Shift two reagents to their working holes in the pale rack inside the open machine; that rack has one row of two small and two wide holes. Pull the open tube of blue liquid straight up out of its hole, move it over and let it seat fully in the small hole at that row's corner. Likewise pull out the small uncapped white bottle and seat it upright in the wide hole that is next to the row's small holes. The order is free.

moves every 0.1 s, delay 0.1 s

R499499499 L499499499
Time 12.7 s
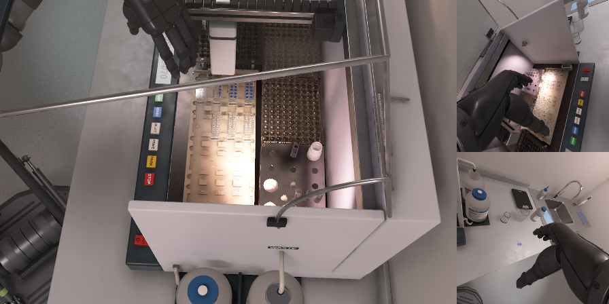C564 R412663276500600500568500427096t515488623i521606624m504606625r487607622l472604602e329633253 L469658374500600500432500573096t515512623i521394624m504394625r487393622l472396602e426655449

hold
Li501500500r500511501l500502501
Li502500500m501500500r500542494l502524507
Lm502500500r502564467l506554496
Li502500500r503552448l507562468
Lr502524454l504539454
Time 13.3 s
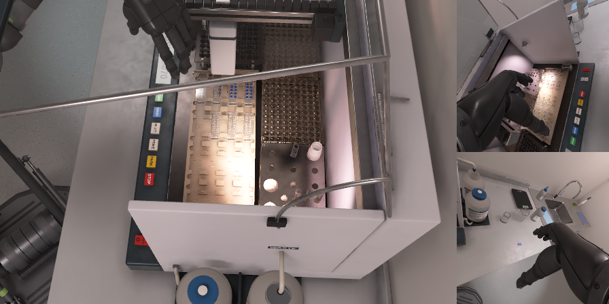C564 R412663276500600500568500427096t515488623i521606624m504606625r487607622l472604602e329633253 L469658374500600500432500573096t515512623i523395624m505394625r488448604l476436606e426655449

R499500499 Lr501504475l502512462
hold
Lr500500498
R499498499 Lr500500498l500500498
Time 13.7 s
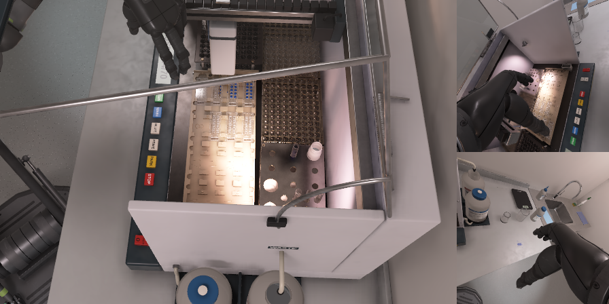C564 R412663276500600500568500427096t515488623i521606624m504606625r487607622l472604602e329633253 L469658374500600500432500573096t515512623i524395624m506394625r490460568l479461561e426655449

R499494499e503498500 L500500499e502501501
R499489500e503495500 Le503501502
R499485500e503491500 Le504500503
R499484499e503488500 L499500498e504500503
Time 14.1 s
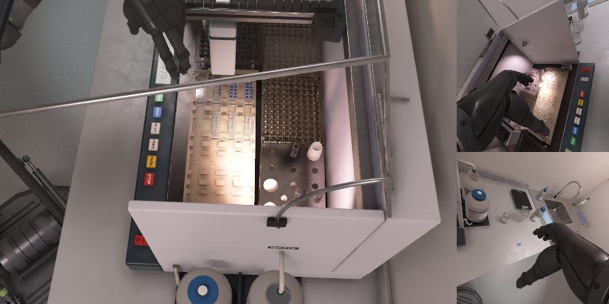C564 R412660276500600500568500427096t515488623i521606624m504606625r487607622l472604602e330631253 L469658374500600500432500573096t515512623i524395624m506394625r490460566l478461560e426655449

R499481498e502484500 Le503497504
R500481498e502483501 L499499498e500494505
R500481499e502484501 Le495489506
R499484499e503486501 L499499499e493487507
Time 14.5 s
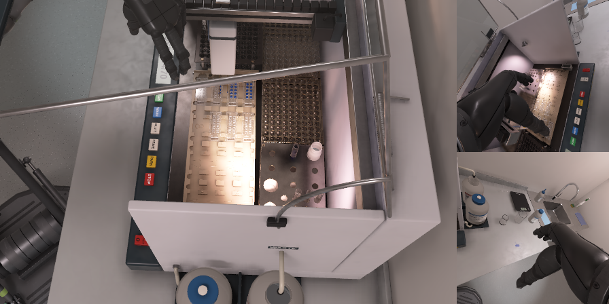C564 R412653276500600500568500426096t515488623i521606624m504606625r487607622l472604602e330625253 L469658374500600500432500573096t515512623i524395624m506394625r490460566l478461560e426653451

R499486499e502488500 Le492487506
R499490499e502492500
Re502497500 L499498499
R499498499 L499498499
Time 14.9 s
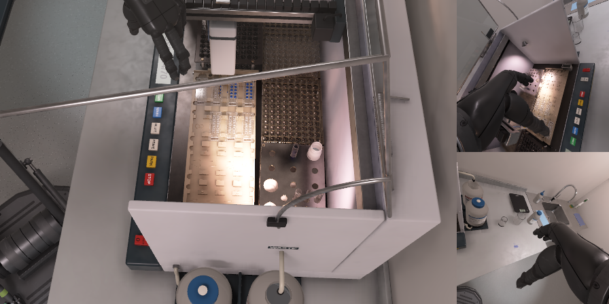C564 R412648276500600500568500427096t515488623i521606624m504606625r487607622l472604602e330621252 L469658374500600500432500573096t515512623i524395624m506394625r490460566l478461560e424649453

hold
hold
hold
Le494492502
Le488484504
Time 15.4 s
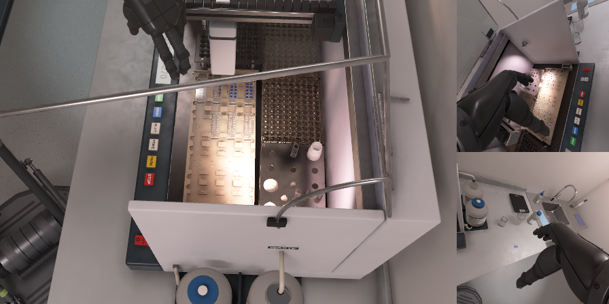C564 R412648276500600500568500427096t515488623i521606624m504606625r487607622l472604602e330621252 L469658374500600500432500573096t515512623i524395624m506394625r490460566l478461560e424648453

Le481475505
Le479472504
Le481475503
hold
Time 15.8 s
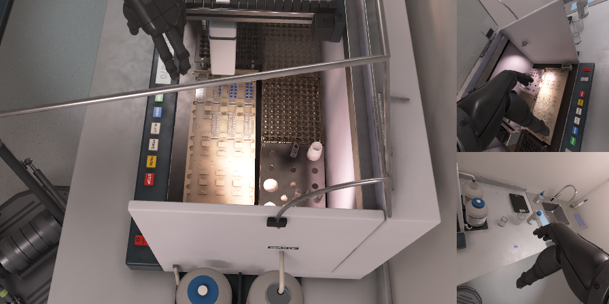C564 R412648276500600500568500427096t515488623i521606624m504606625r487607622l472604602e330621252 L469658374500600500432500573096t515512623i524395624m506394625r490460566l478461560e418640455

hold
hold
hold
hold
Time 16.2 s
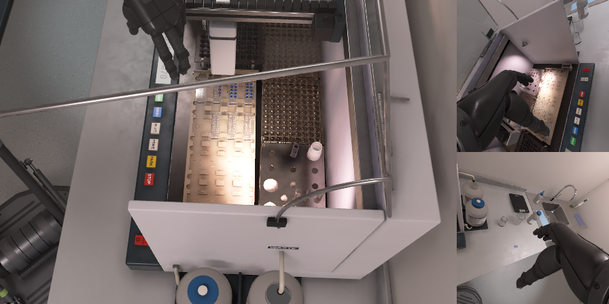C564 R412648276500600500568500427096t515488623i521606624m504606625r487607622l472604602e330621252 L469658374500600500432500573096t515512623i524395624m506394625r490460566l478461560e415637455

L505502497500495500500t500499500i500503501m500501500
L512506496499490500500t500494501i500510501m500507500
L520509494498485500500t500489501i500514501m500512500
L525511493498482499500t500486501i500512500m500512500
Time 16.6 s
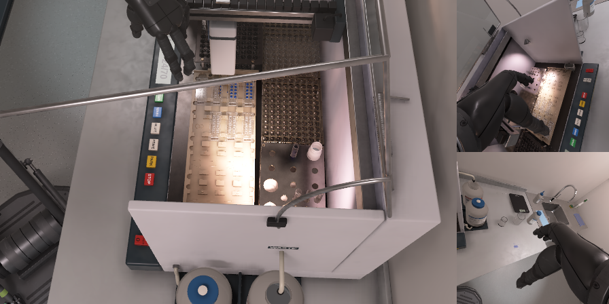C564 R412648276500600500568500427096t515488623i521606624m504606625r487607622l472604602e330621252 L471659374500600499428500569096t515510623i524398625m506396625r490460566l478461560e416636454

L527513492498480499500t500487500i500510500m500512500
L527513492498480500500t500488500i500511500m500512500e509486487
L527513492497479500500t500487500i500511500m500512500
L527513492498479499500t500487500i500511500m500512500
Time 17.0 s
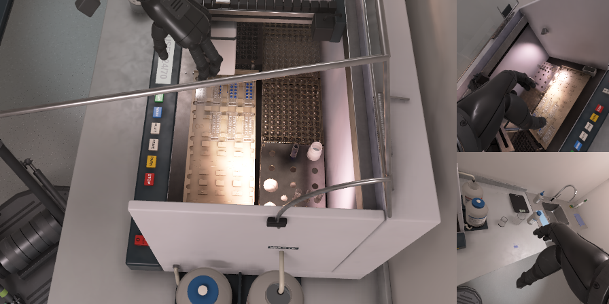C564 R412648276500600500568500427096t515488623i521606624m504606625r487607622l472604602e330621252 L484665371500600496410502544063t515493624i524416626m506414625r490460566l478461560e421630448

L527513492498480499500t500489500i500512500m500512500
L526512492498480499500t500490500i500505500m500512500
L526513492497479499500t500493500i500506500m500505500
L526513491497479499500t500498500m501504500
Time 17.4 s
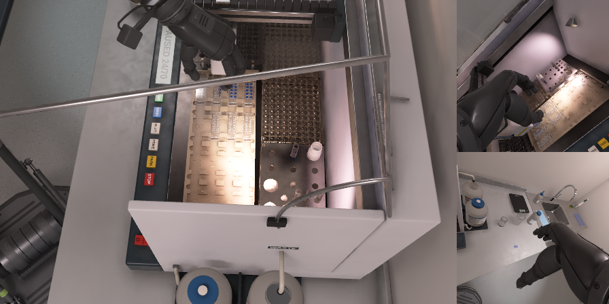C564 R412648276500600500568500427096t515488623i521606624m504606625r487607622l472604602e330621252 L493670368502600494402503521038t515480624i524428626m506427625r490460566l478461560e425626442

L526513491497480499500t500501500i500502500m501501500
L526514492498480499500t500497499i500503499m500504499r500500499l501500499
L525514492498480499500t500498500i500501500m500501500r500499500l501500500
L525514492498480500500t500497500i500502500m500501500l500500499
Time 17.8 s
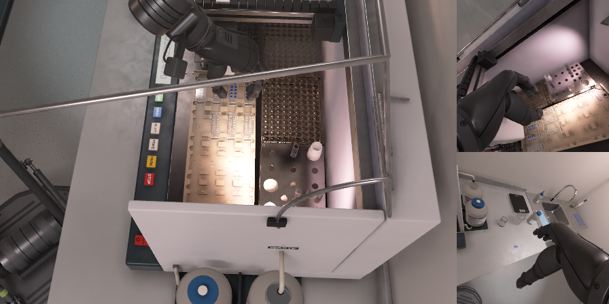C564 R412648276500600500568500427096t515488623i521606624m504606625r487607622l472604602e330621252 L505676364505600491400504492032t515478624i524431625m507430625r490460566l478461560e432622431

L525514492497480500500t500494499i499503499m500503499r500499498l500500498
L525516493497479499500t500500501i500499500m500499500r500500501l500501500
L523516493498479499500t500501500r500500501l500500501
L523517493498479499500m500498501
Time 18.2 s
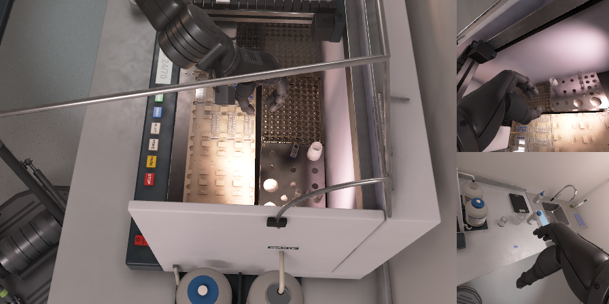C564 R412648276500600500568500427096t515488623i521606624m504606625r487607622l472604602e330621252 L516683361507599490407503464025t515473624i523433625m506433625r490459565l479461558e439619417

L522518493498480499500
L521519494497480499500t500501500
L520520494497480499500
L519521495498481500500
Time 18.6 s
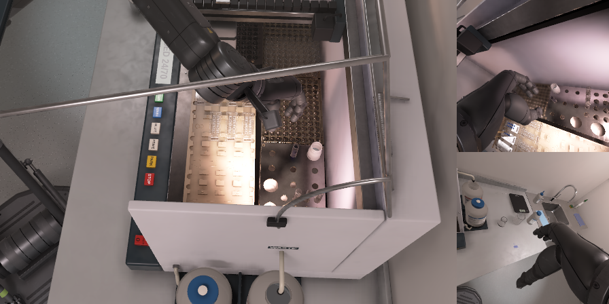C564 R412648276500600500568500427096t515488623i521606624m504606625r487607622l472604602e330621252 L527692358511599489423502436030t515475624i524431625m506431625r490459566l478461560e447623398

L516524496498484500500
L513525496498487499500
L508522497499493499500
L504517499
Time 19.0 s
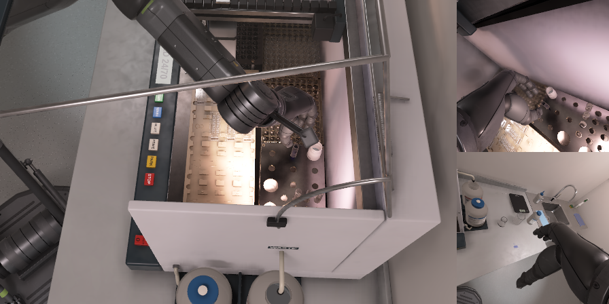C564 R412648276500600500568500427096t515488623i521606624m504606625r487607622l472604602e330621252 L533701356513599489437500422030t515476624i524431625m506431625r490459567l478461560e451629389

L501509500
hold
hold
hold
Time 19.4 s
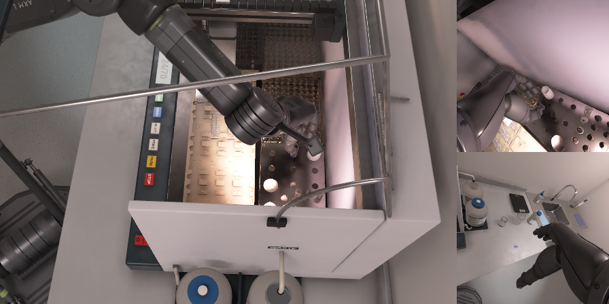C564 R412648276500600500568500427096t515488623i521606624m504606625r487607622l472604602e330621252 L535706356514598489439500421030t515476624i524431625m506431625r490459567l478461560e452632386

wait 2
L498498500
L497497500
L497496500
L497497501
hold
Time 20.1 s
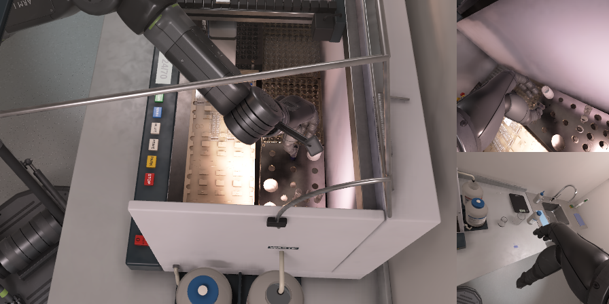C564 R412648276500600500568500427096t515488623i521606624m504606625r487607622l472604602e330621252 L534706356514598489439500421030t515476624i524431625m506431625r490459567l478461560e452632387

hold
hold
L499514502500499500500t500496500i500504500m500504500
L499527504i500502499m500502499r500500499l501500499e504511493
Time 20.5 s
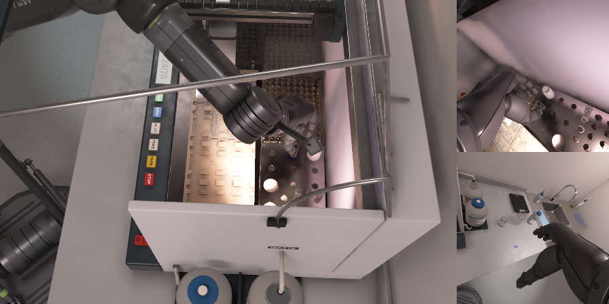C564 R412648276500600500568500427096t515488623i521606624m504606625r487607622l472604602e330621252 L534706356514598489439500421030t515476624i524431625m506431625r490459566l478461560e452631387

L498527504t500498500i500502500m500502500l501500500
L498514502500500500500t500498500i500501500m500502500
L498504500t500495499i500503500m500504500r500500498l500500499
Lt500499500i500501500m500501500r500501500l500501500
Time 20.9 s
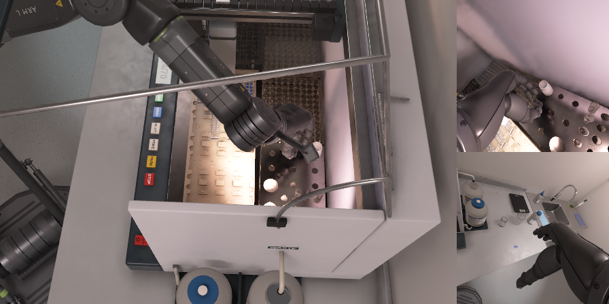C564 R412648276500600500568500427096t515488623i521606624m504606625r487607622l472604602e330621252 L534715357514599490440500420024t515472624i524433625m506434625r490459566l479461560e453635385

Li500501500r500500501l500501500
Lr500500501l500500501
hold
Lt500496500i500505500m500505500
hold
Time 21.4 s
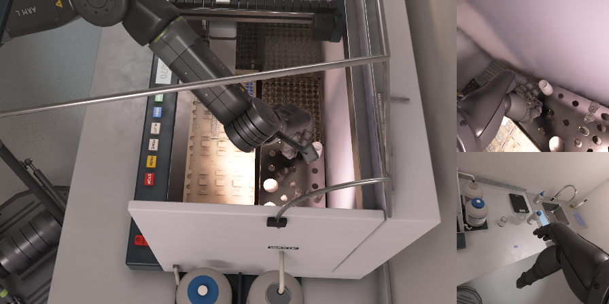C564 R412648276500600500568500427096t515488623i521606624m504606625r487607622l472604602e330621252 L534716357514598490440500420020t515471624i524436625m506435625r490460566l479461560e453635385

Lt500495500i500505500m500505500
Lt500496500i500505500m500505500
Lt500496500i500505500m500505500
Lt500496500i500505500m500505500
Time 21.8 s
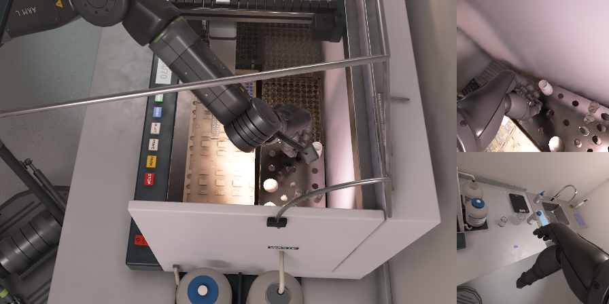C564 R412648276500600500568500427096t515488623i521606624m504606625r487607622l472604602e330621252 L534716357514598490440500420009t515466624i524442625m506441626r490460566l479461560e453635385

Lt500496500i500505500m500506500
Lt500501500i500506500m500501500
Lt500497499i499502499m500502499
Lt501491497i499502498m499503497r500500498l500500498
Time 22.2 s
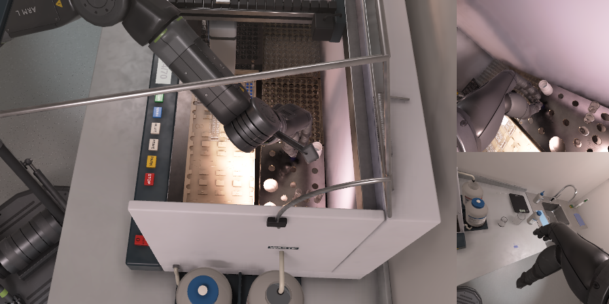C564 R412648276500600500568500427096t515488623i521606624m504606625r487607622l472604602e330621252 L534715357514598490440500420005t515466625i524447626m507445626r490460566l479461560e453635385

Lr500500497l501500497
Lt501493498m500502499
L498495500r500500497l501499497
L498489500r500500497
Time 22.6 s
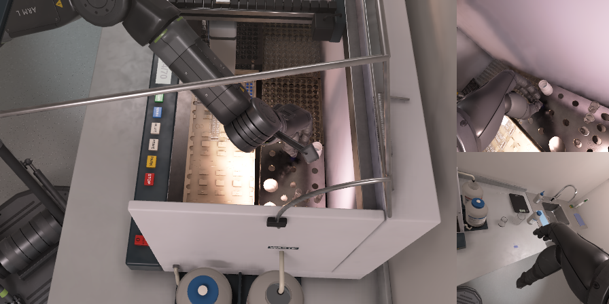C564 R412648276500600500568500427096t515488623i521606624m504606625r487607622l472604602e330621252 L534715357514599490440500420004t516463624i524445625m506445625r490460563l479461557e453635385

L499483500t500495498l500500498
L499479500m500504498r500500497l500500498
L498478500t500494498r500499498
L498481500i499503499r500499498l500499498
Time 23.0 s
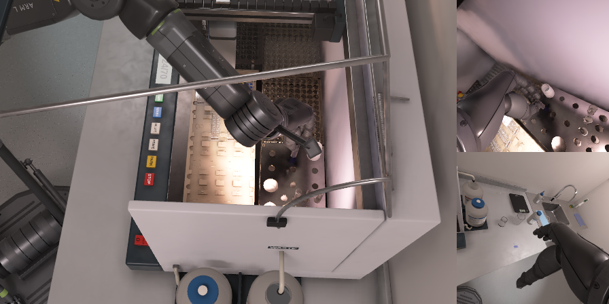C564 R412648276500600500568500427096t515488623i521606624m504606625r487607622l472604602e330621252 L534708357514598490439500420004t515463624i524445625m507445625r490460560l479460554e452632386

L494486500502500499500
L488492499504501498500r499499498e498495504
L479496497508502495500l500499499e499496506
L472500495511502493500t500493498i499504499e499498507
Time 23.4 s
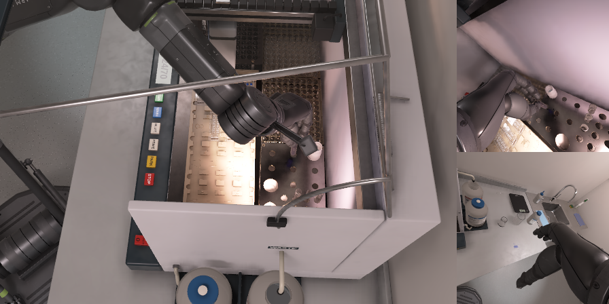C564 R412648276500600500568500427096t515488623i521606624m504606625r487607622l472604602e330621252 L532705357516599493439504421004t515463624i524445625m507445625r490459558l479459553e451630387

L470501494511502492500r500499499e500499504
L473503495510502494500l500500499
L481503497507501496500r500499499e500500497
Lt500492498
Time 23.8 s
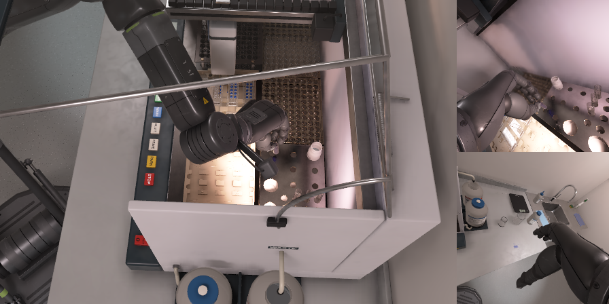C564 R412648276500600500568500427096t515488623i521606624m504606625r487607622l472604602e330621252 L522706355525597507438522425003t515463624i524445625m507445625r490458557l478459552e451628389

L497500500501500500500
hold
hold
hold
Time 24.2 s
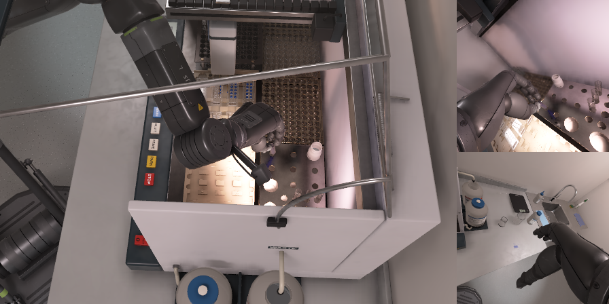C564 R412648276500600500568500427096t515488623i521606624m504606625r487607622l472604602e331621253 L521707355526596509438523425003t515463624i524445625m507445625r490457557l478459551e451629388

hold
L498498500
hold
L498500500501500500500
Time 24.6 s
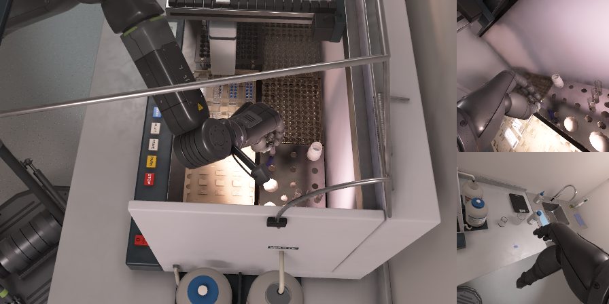C564 R412648276500600500568500427096t515488623i521606624m504606625r487607622l472604602e330621252 L521706355526596509438523425003t515463624i524445625m507445625r490457557l478459551e451629388

L498503500502500499500
L498504500502500499500
L499504501
L500503501
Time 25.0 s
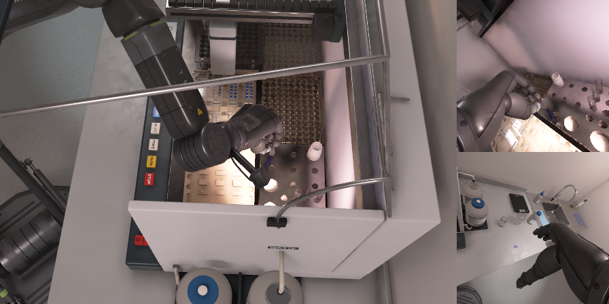C564 R412648276500600500568500427096t515488623i521606624m504606625r487607622l472604602e330621252 L521708355526596511438525426003t515463624i524445625m507445625r490457557l478459551e451629387

L500504502
L498503500
L496500498
L494499496
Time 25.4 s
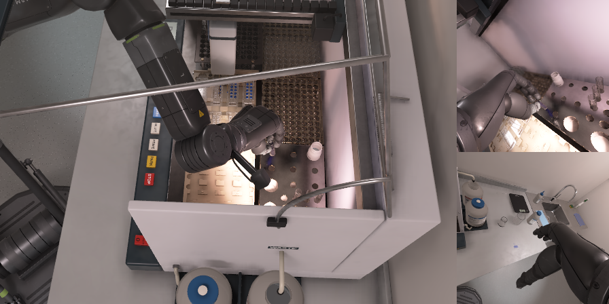C564 R412648276500600500568500427096t515488623i521606624m504606625r487607622l472604602e330621252 L520710356526596511438525426003t515463624i524445625m507445625r490457557l478459551e451630386

L496500498500500501500
L499501500499500502500
L502502503497500503500
L502502504496500504500
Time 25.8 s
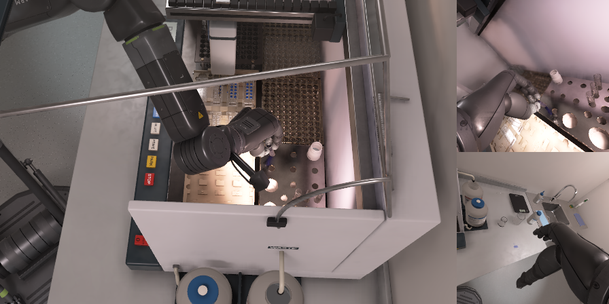C564 R412648276500600500568500427096t515488623i521606624m504606625r487607622l472604602e330621252 L520711355525596510438524425003t515463624i524445625m507444625r490457557l478459551e451630386

L502502504495500505500
L502502504495500505500
L503502504495501505500
L502503504495501505500
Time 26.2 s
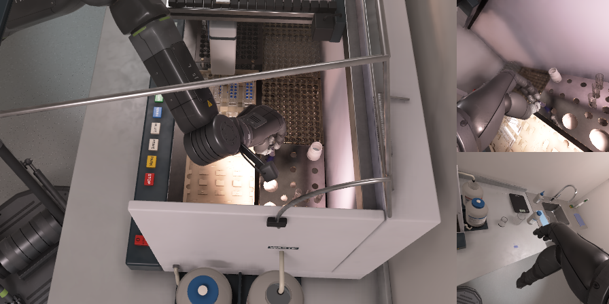C564 R412648276500600500568500427096t515488623i521606624m504606625r487607622l472604602e330621252 L522713357517599503436513424003t515463624i524445625m507444625r490457557l478459551e452632391

L503502503495500505500
L502503503496500504500
L501504502
L499504501499500501500
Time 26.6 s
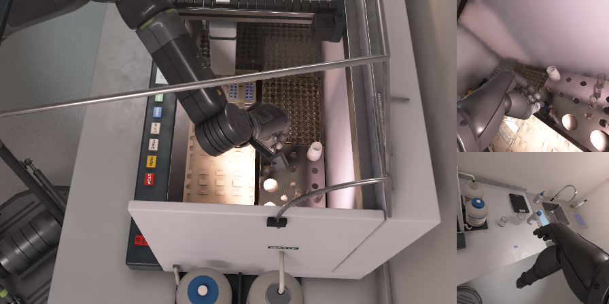C564 R412648276500600500568500427096t515488623i521606624m504606625r487607622l472604602e330621252 L523715358511599497435505424003t515463624i524445625m507444625r490457557l478459551e453634393

L498504500
hold
hold
hold
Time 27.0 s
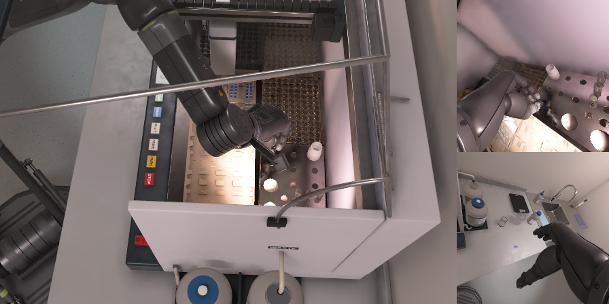C564 R412648276500600500568500427096t515488623i521606624m504606625r487607622l472604602e330621252 L523716357511599497435505424003t515463624i524445625m507444625r490457557l478459551e453635393

hold
hold
Lt501496499i499502499m499503499
L498497500t500499500i500501500m500501500
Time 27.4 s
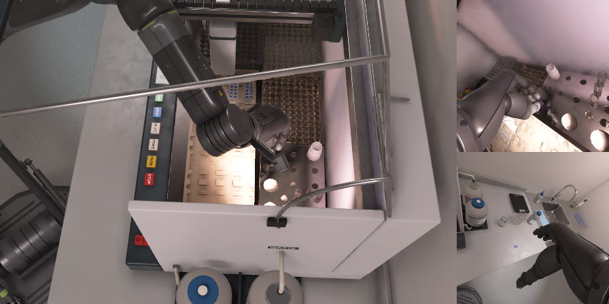C564 R412648276500600500568500427096t515488623i521606624m504606625r487607622l472604602e330621252 L523716358511599497435505424003t515463624i524445625m507445625r490457557l478459551e453635393

L498494500t500501500i500499500m500499500
L499490500t500501500i500498500m501498500
L500484500499499499500t500502500i500498500m500497500
L503480500498497497500t500503500i500497500m500497500
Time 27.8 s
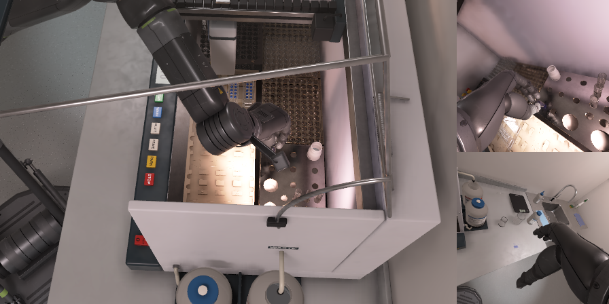C564 R412648276500600500568500427096t515488623i521606624m504606625r487607622l472604602e330621252 L523713358511599497436505424007t515465624i524443626m507442625r490457557l478459551e453634394

L511482501496494494500t500507500i500492500m500492500r500501502l500500501
L520487501493490490500t500512500i500487500m500488500l501503503
L528491501491488488500t500513500i500486500m500486500r500502506l501502505
L531493501491487488500t500509500i500490500r500500504l500501503
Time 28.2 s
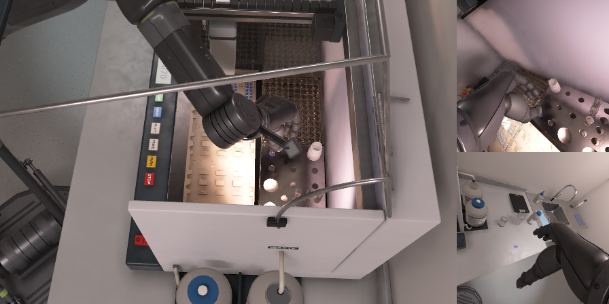C564 R412648276500600500568500427096t515488623i521606624m504606625r487607622l472604602e330621252 L529708358521597491444505417025t515473624i524433626m507433625r490458558l478460553e453633394

L530496501491487488500r500501503l500500502
L525498501492488489500r500500502l500500502
L519499501493490490500r500500502
L513498501494492492500r500500502l501500502
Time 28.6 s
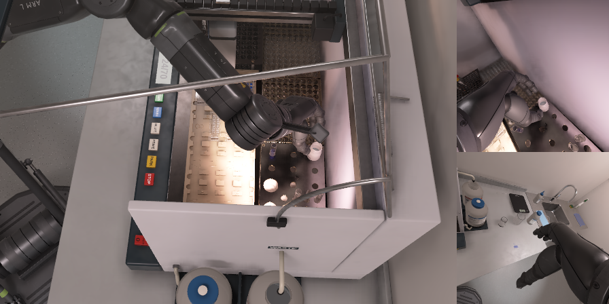C564 R412648276500600500568500427096t515488623i521606624m504606625r487607622l472604602e330621252 L543707358539591485461501408039t515480624i524426626m507426626r490459563l478461557e455638388

L506499501496495495500r500500502l501500502
Lr500500502
L498499500500500499500r500500502
Lr500501501l500500501
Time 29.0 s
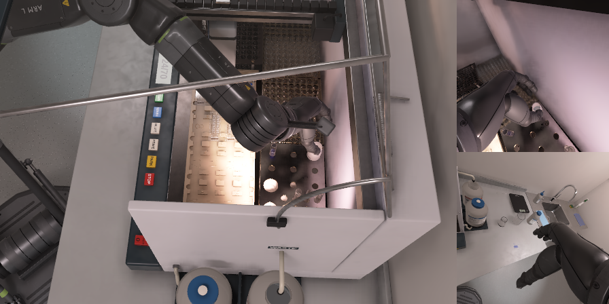C564 R412648276500600500568500427096t515488623i521606624m504606625r487607622l472604602e330621252 L545707358544588483465500406039t515480624i524426626m507426626r490459565l479461559e455639387

L498498500
hold
hold
hold
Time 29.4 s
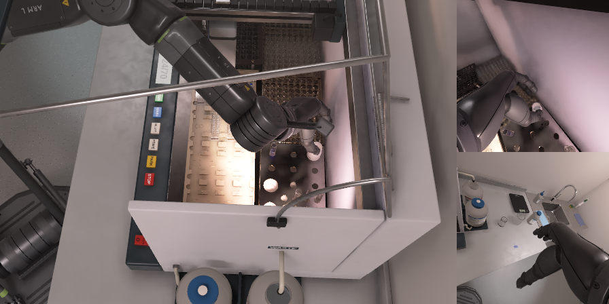C564 R412648276500600500568500427096t515488623i521606624m504606625r487607622l472604602e330621252 L545707358544588484465500406039t515480624i524426626m507426626r490460566l479461560e455639387

hold
hold
L497512500t500497500i500504500m499504500
L497524500t500496499i500502499m499502499l500500499
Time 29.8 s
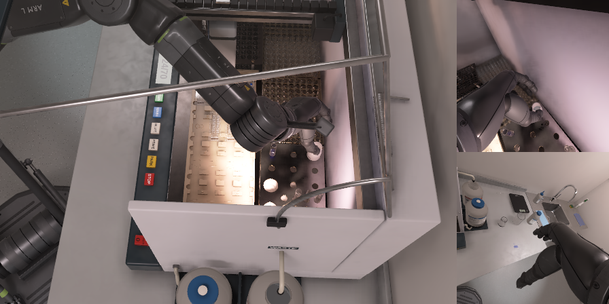C564 R412648276500600500568500427096t515488623i521606624m504606625r487607622l472604602e330621252 L545708358544588483465500406038t515480624i524427626m507426626r490460566l479461560e455640387

L497524500t500498500i500502500m500502500l501500500
L498513500t500497500i500501500m500501500
L498504500t501494499i499504500m500503499r500499498l500499498
Lt500499500i500501500m500501500r500499500l500499500
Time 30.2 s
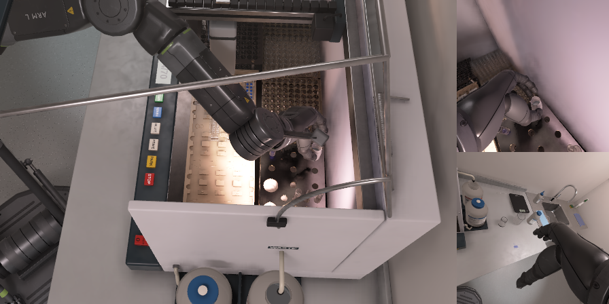C564 R412648276500600500568500427096t515488623i521606624m504606625r487607622l472604602e330621252 L545716358544588484465500406031t515475624i524430625m506429625r490460566l479461559e456643386

Lt500501500l500500501
Lr500500501l500500501
hold
L499499500t500496500i500505500m500505500
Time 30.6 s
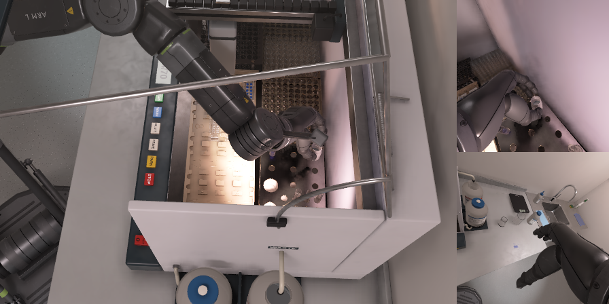C564 R412648276500600500568500427096t515488623i521606624m504606625r487607622l472604602e330621252 L545716358544588484465500406032t515476624i524430625m506429625r490459566l478461559e456643386

hold
Li500505500m500505500
Lt500497500i500505500m500505500
Lt500497500i500505500m500505500
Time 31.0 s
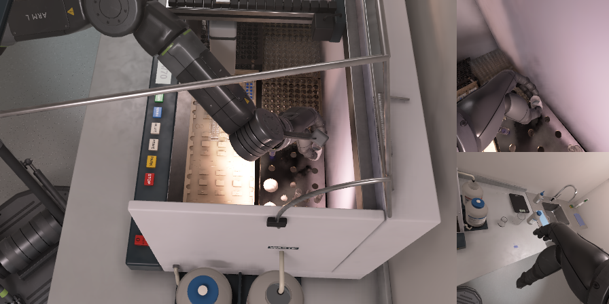C564 R412648276500600500568500427096t515488623i521606624m504606625r487607622l472604602e330621252 L545716358544588484465500406021t515472624i524436625m506435625r490459566l478460559e456643385

Lt500497500i500505500m500505500
Lt500501500i500505500m500505500
Lt500498499i500501499m500501499
Lt500493498i499502499m500502498r500500498l501500499
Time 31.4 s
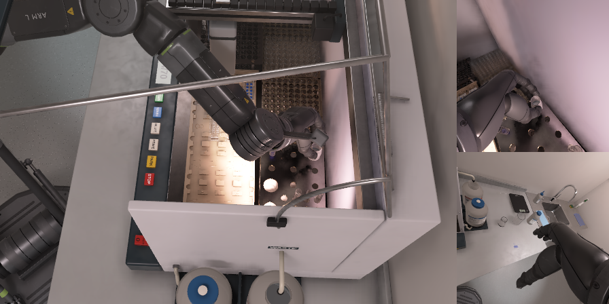C564 R412648276500600500568500427096t515488623i521606624m504606625r487607622l472604602e330621252 L545716358544588484465500406018t515473624i524440626m506440626r490459566l478460559e456643386

Lt501489498r500500497l501500497
L498495500i499503499m500503499
L498489500t501492498m500504499r500500497
L498483500i499505498r500500497l500500498
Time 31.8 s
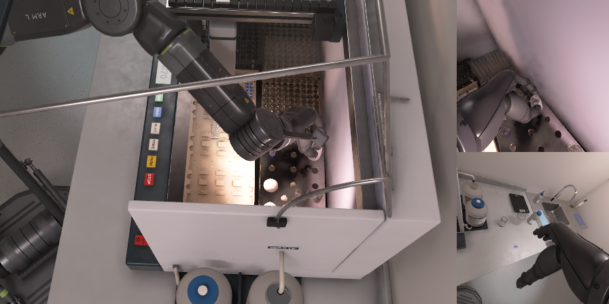C564 R412648276500600500568500427096t515488623i521606624m504606625r487607622l472604602e330621252 L545714358544588484465500406016t515469624i524439625m506438625r490459563l479460557e456642386

L498479500l500500498
L499478500r500500497l500499498
L499481501
L495485498501502500500i500504499r500499497l500499498
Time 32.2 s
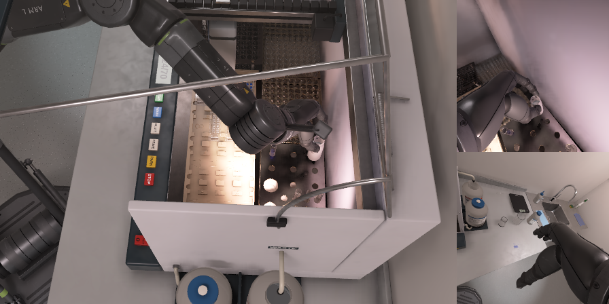C564 R412648276500600500568500427096t515488623i521606624m504606625r487607622l472604602e330621252 L545707358544588484465500406016t515470624i523439625m506439625r490460559l479460554e455639387

L489492493502505500500
L480495486503509499500
L471497480504514499500r500499498l500499498
L465497475505518498500
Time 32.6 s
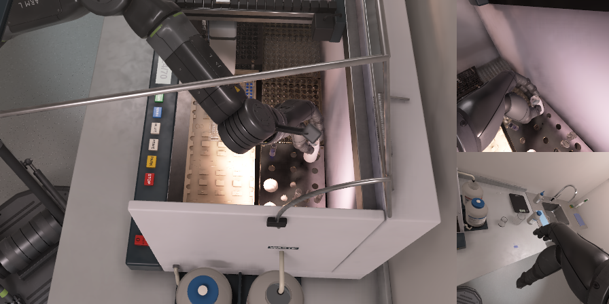C564 R412648276500600500568500427096t515488623i521606624m504606625r487607622l472604602e330621252 L538705353542589482454504411016t515470624i524439625m507439625r490459557l478459552e453635390

L462499473505519499500
L464501474505518499500r499499499
L469502478504516499500
L476502483503512499500
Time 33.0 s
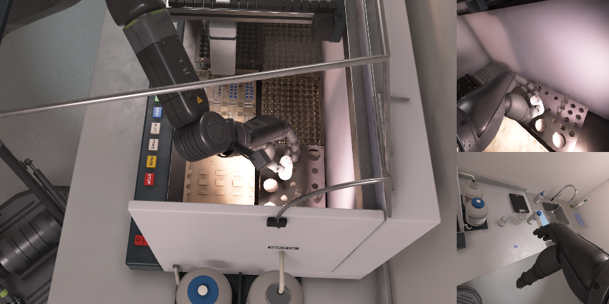C564 R412648276500600500568500427096t515488623i521606624m504606625r487607622l472604602e330621252 L524706343539589478434511426016t515470624i524439625m507439625r490458556l478458551e451629393

L484500489502508500500
L490499494501504500500
L495499497500502500500
hold
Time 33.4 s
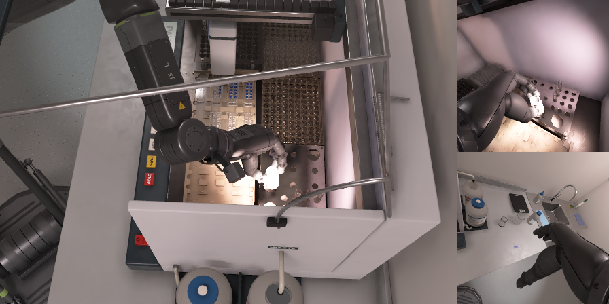C564 R412648276500600500568500427096t515488623i521606624m504606625r487607622l472604602e330621252 L520706339538590477428512431016t515470624i524439625m507439625r490457556l478458551e450628393

hold
hold
L499499500501500501500
L500501500501499502500
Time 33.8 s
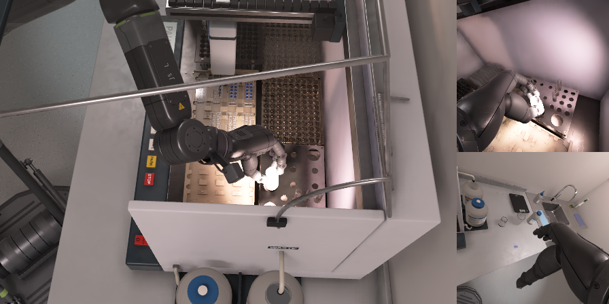C564 R412648276500600500568500427096t515488623i521606624m504606625r487607622l472604602e330621252 L520706339537590477428512432016t515470624i524439625m507439625r490457556l478458551e450629393

L500503500501499502500
L500504500
L500504501
L499503501
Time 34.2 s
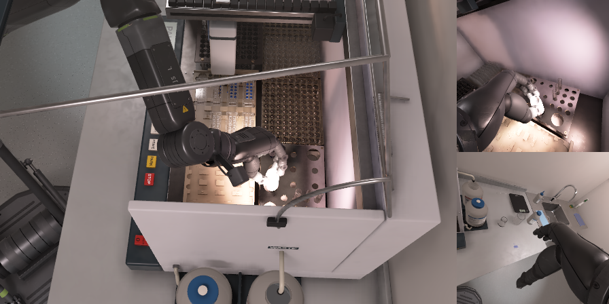C564 R412648276500600500568500427096t515488623i521606624m504606625r487607622l472604602e330621252 L521709339536591478428511431016t515470624i524439625m507439625r490457556l478458551e451630392

L496500499
L495499497
L497500498
L499502500499500501500
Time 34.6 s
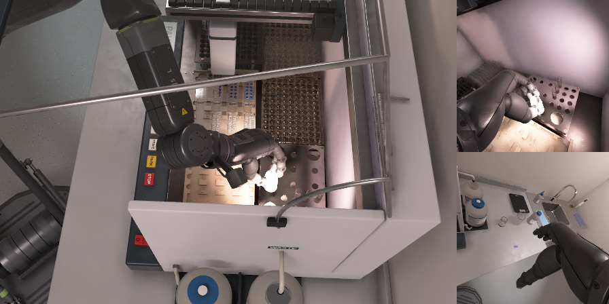C564 R412648276500600500568500427096t515488623i521606624m504606625r487607622l472604602e330621252 L520709339536591478428511431016t515470624i524439625m507439625r490457556l478458551e451630392

L501503502498500502500e500501501
L501504503498500503500
L501504503497500503500
L501503503497500503500
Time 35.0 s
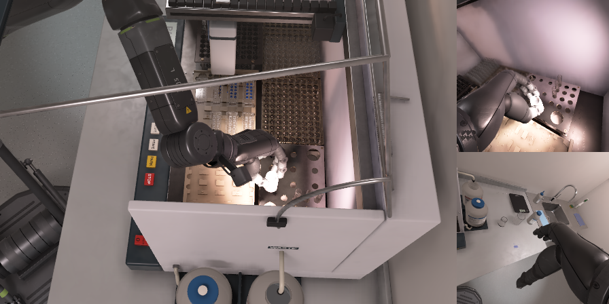C564 R412648276500600500568500427096t515488623i521606624m504606625r487607622l472604602e330621253 L521712339532591475428507431016t515470624i524439625m507439625r490457556l478458551e451631392

L501503503497501503500
L501504502497501503500
L500504502498500502500
L499504501
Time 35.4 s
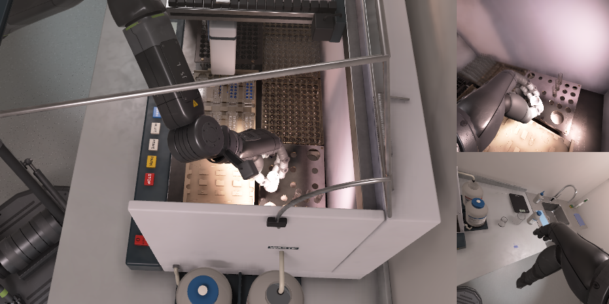C564 R412648276500600500568500427096t515488623i521606624m504606625r487607622l472604602e330621253 L522713340529591472428501431016t515470624i524439625m507439625r490457556l478458551e452632394

L498505500
L498504500
L498502500
hold
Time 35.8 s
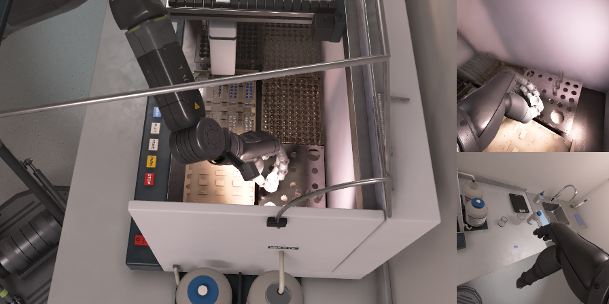C564 R412648276500600500568500427096t515488623i521606624m504606625r487607622l472604602e330621252 L522716340528592472428501431016t515470624i524439625m507439625r490457556l478458551e452633394

hold
L499498500t501494499i499503500
L499497500t500498500i500501500m500501500
L499494500t500501500i500499500m500499500
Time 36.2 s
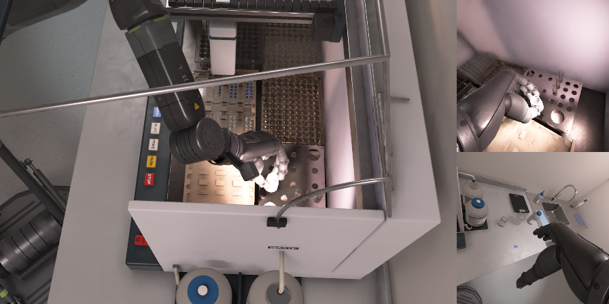C564 R412648276500600500568500427096t515488623i521606624m504606625r487607622l472604602e330621253 L522716340528592472428501431016t515470624i524439625m507439625r490457556l478458551e452633394

L498490500t500501500m500498500
L497481500t500502500i500498500m500498500
L496471500t500502500i500497500m500497500
L492459501501500501500t500505500i500493500m500493500r500501501l500501501
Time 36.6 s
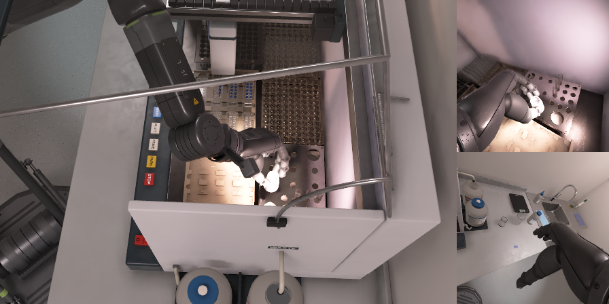C564 R412648276500600500568500427096t515488623i521606624m504606625r487607622l472604602e330621253 L521709340529592471428501431021t515472624i524437625m507436626r490457556l478458551e451630396

L488451501502501503500t500511500i500488500m500488500r500503503l500500503
L482449502503501504500t500515500i500484500m500484500r500502506l500501504
L478450502503501504500t500518500i500482500m500483500l501503504
L477456502503501503500t500519500i499482500m500482500l501502505
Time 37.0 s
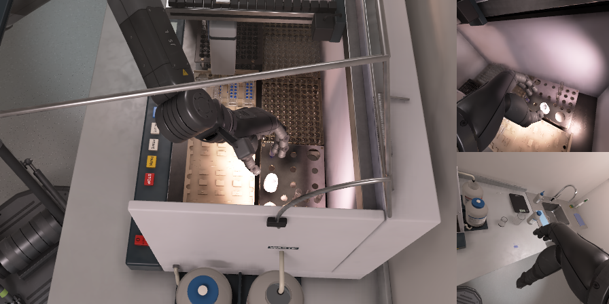C564 R412648276500600500568500427096t515488623i521606624m504606625r487607622l472604602e330621252 L516692341525593474427500432047t515484624i524423626m507422626r490460560l478459554e447624400

L479463502503501503500t500514500i499486500m500486500r500500502
L483474502r500500502
L489482501502500501500r500500502l501500502
L494491500r500500502
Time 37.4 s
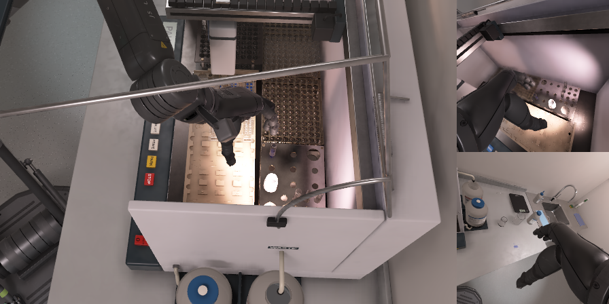C564 R412648276500600500568500427096t515488623i521606624m504606625r487607622l472604602e330621253 L509679342521595476426500432079t515501624i523407626m507406626r490460563l478461558e443618404

L497496500r500500502
Lr500500502
hold
hold
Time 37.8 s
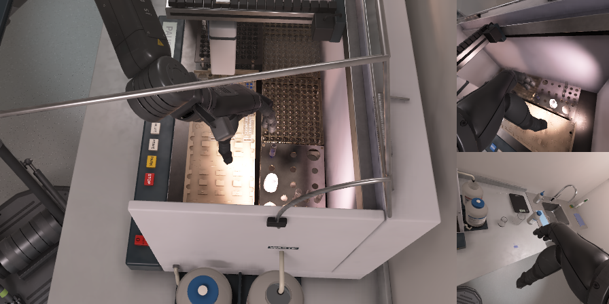C564 R412648276500600500568500427096t515488623i521606624m504606625r487607622l472604602e331621253 L508678342521595478426500432080t515501624i523406626m507406626r490460566l479461560e442617404

hold
hold
hold
hold
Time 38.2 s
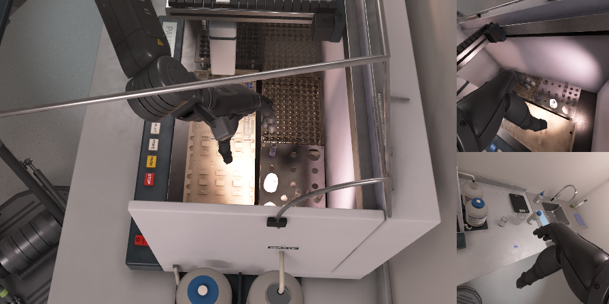C564 R412648276500600500568500427096t515488623i521606624m504606625r487607622l472604602e330621253 L508678342521595478426500432080t515501624i523406626m507406626r490460566l479461560e442617404

hold
hold
hold
hold
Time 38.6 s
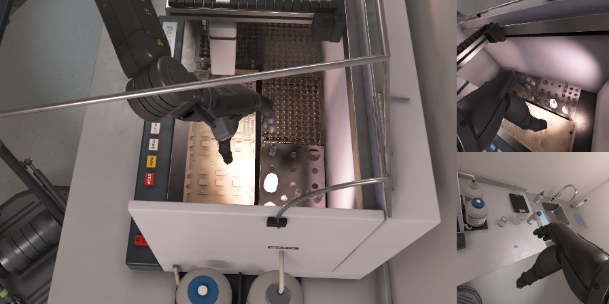C564 R412648276500600500568500427096t515488623i521606624m504606625r487607622l472604602e330621253 L508678342521595478426500432080t515501624i523406626m507406626r490460566l479461560e442617404

hold
hold
hold
hold
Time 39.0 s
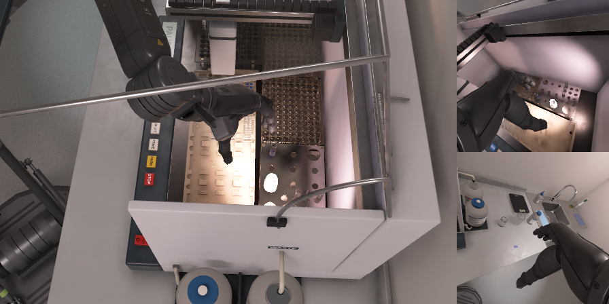C564 R412648276500600500568500427096t515488623i521606624m504606625r487607622l472604602e330621253 L508678342521595478426500432080t515501624i523406626m507406626r490460566l479461560e442617404

done
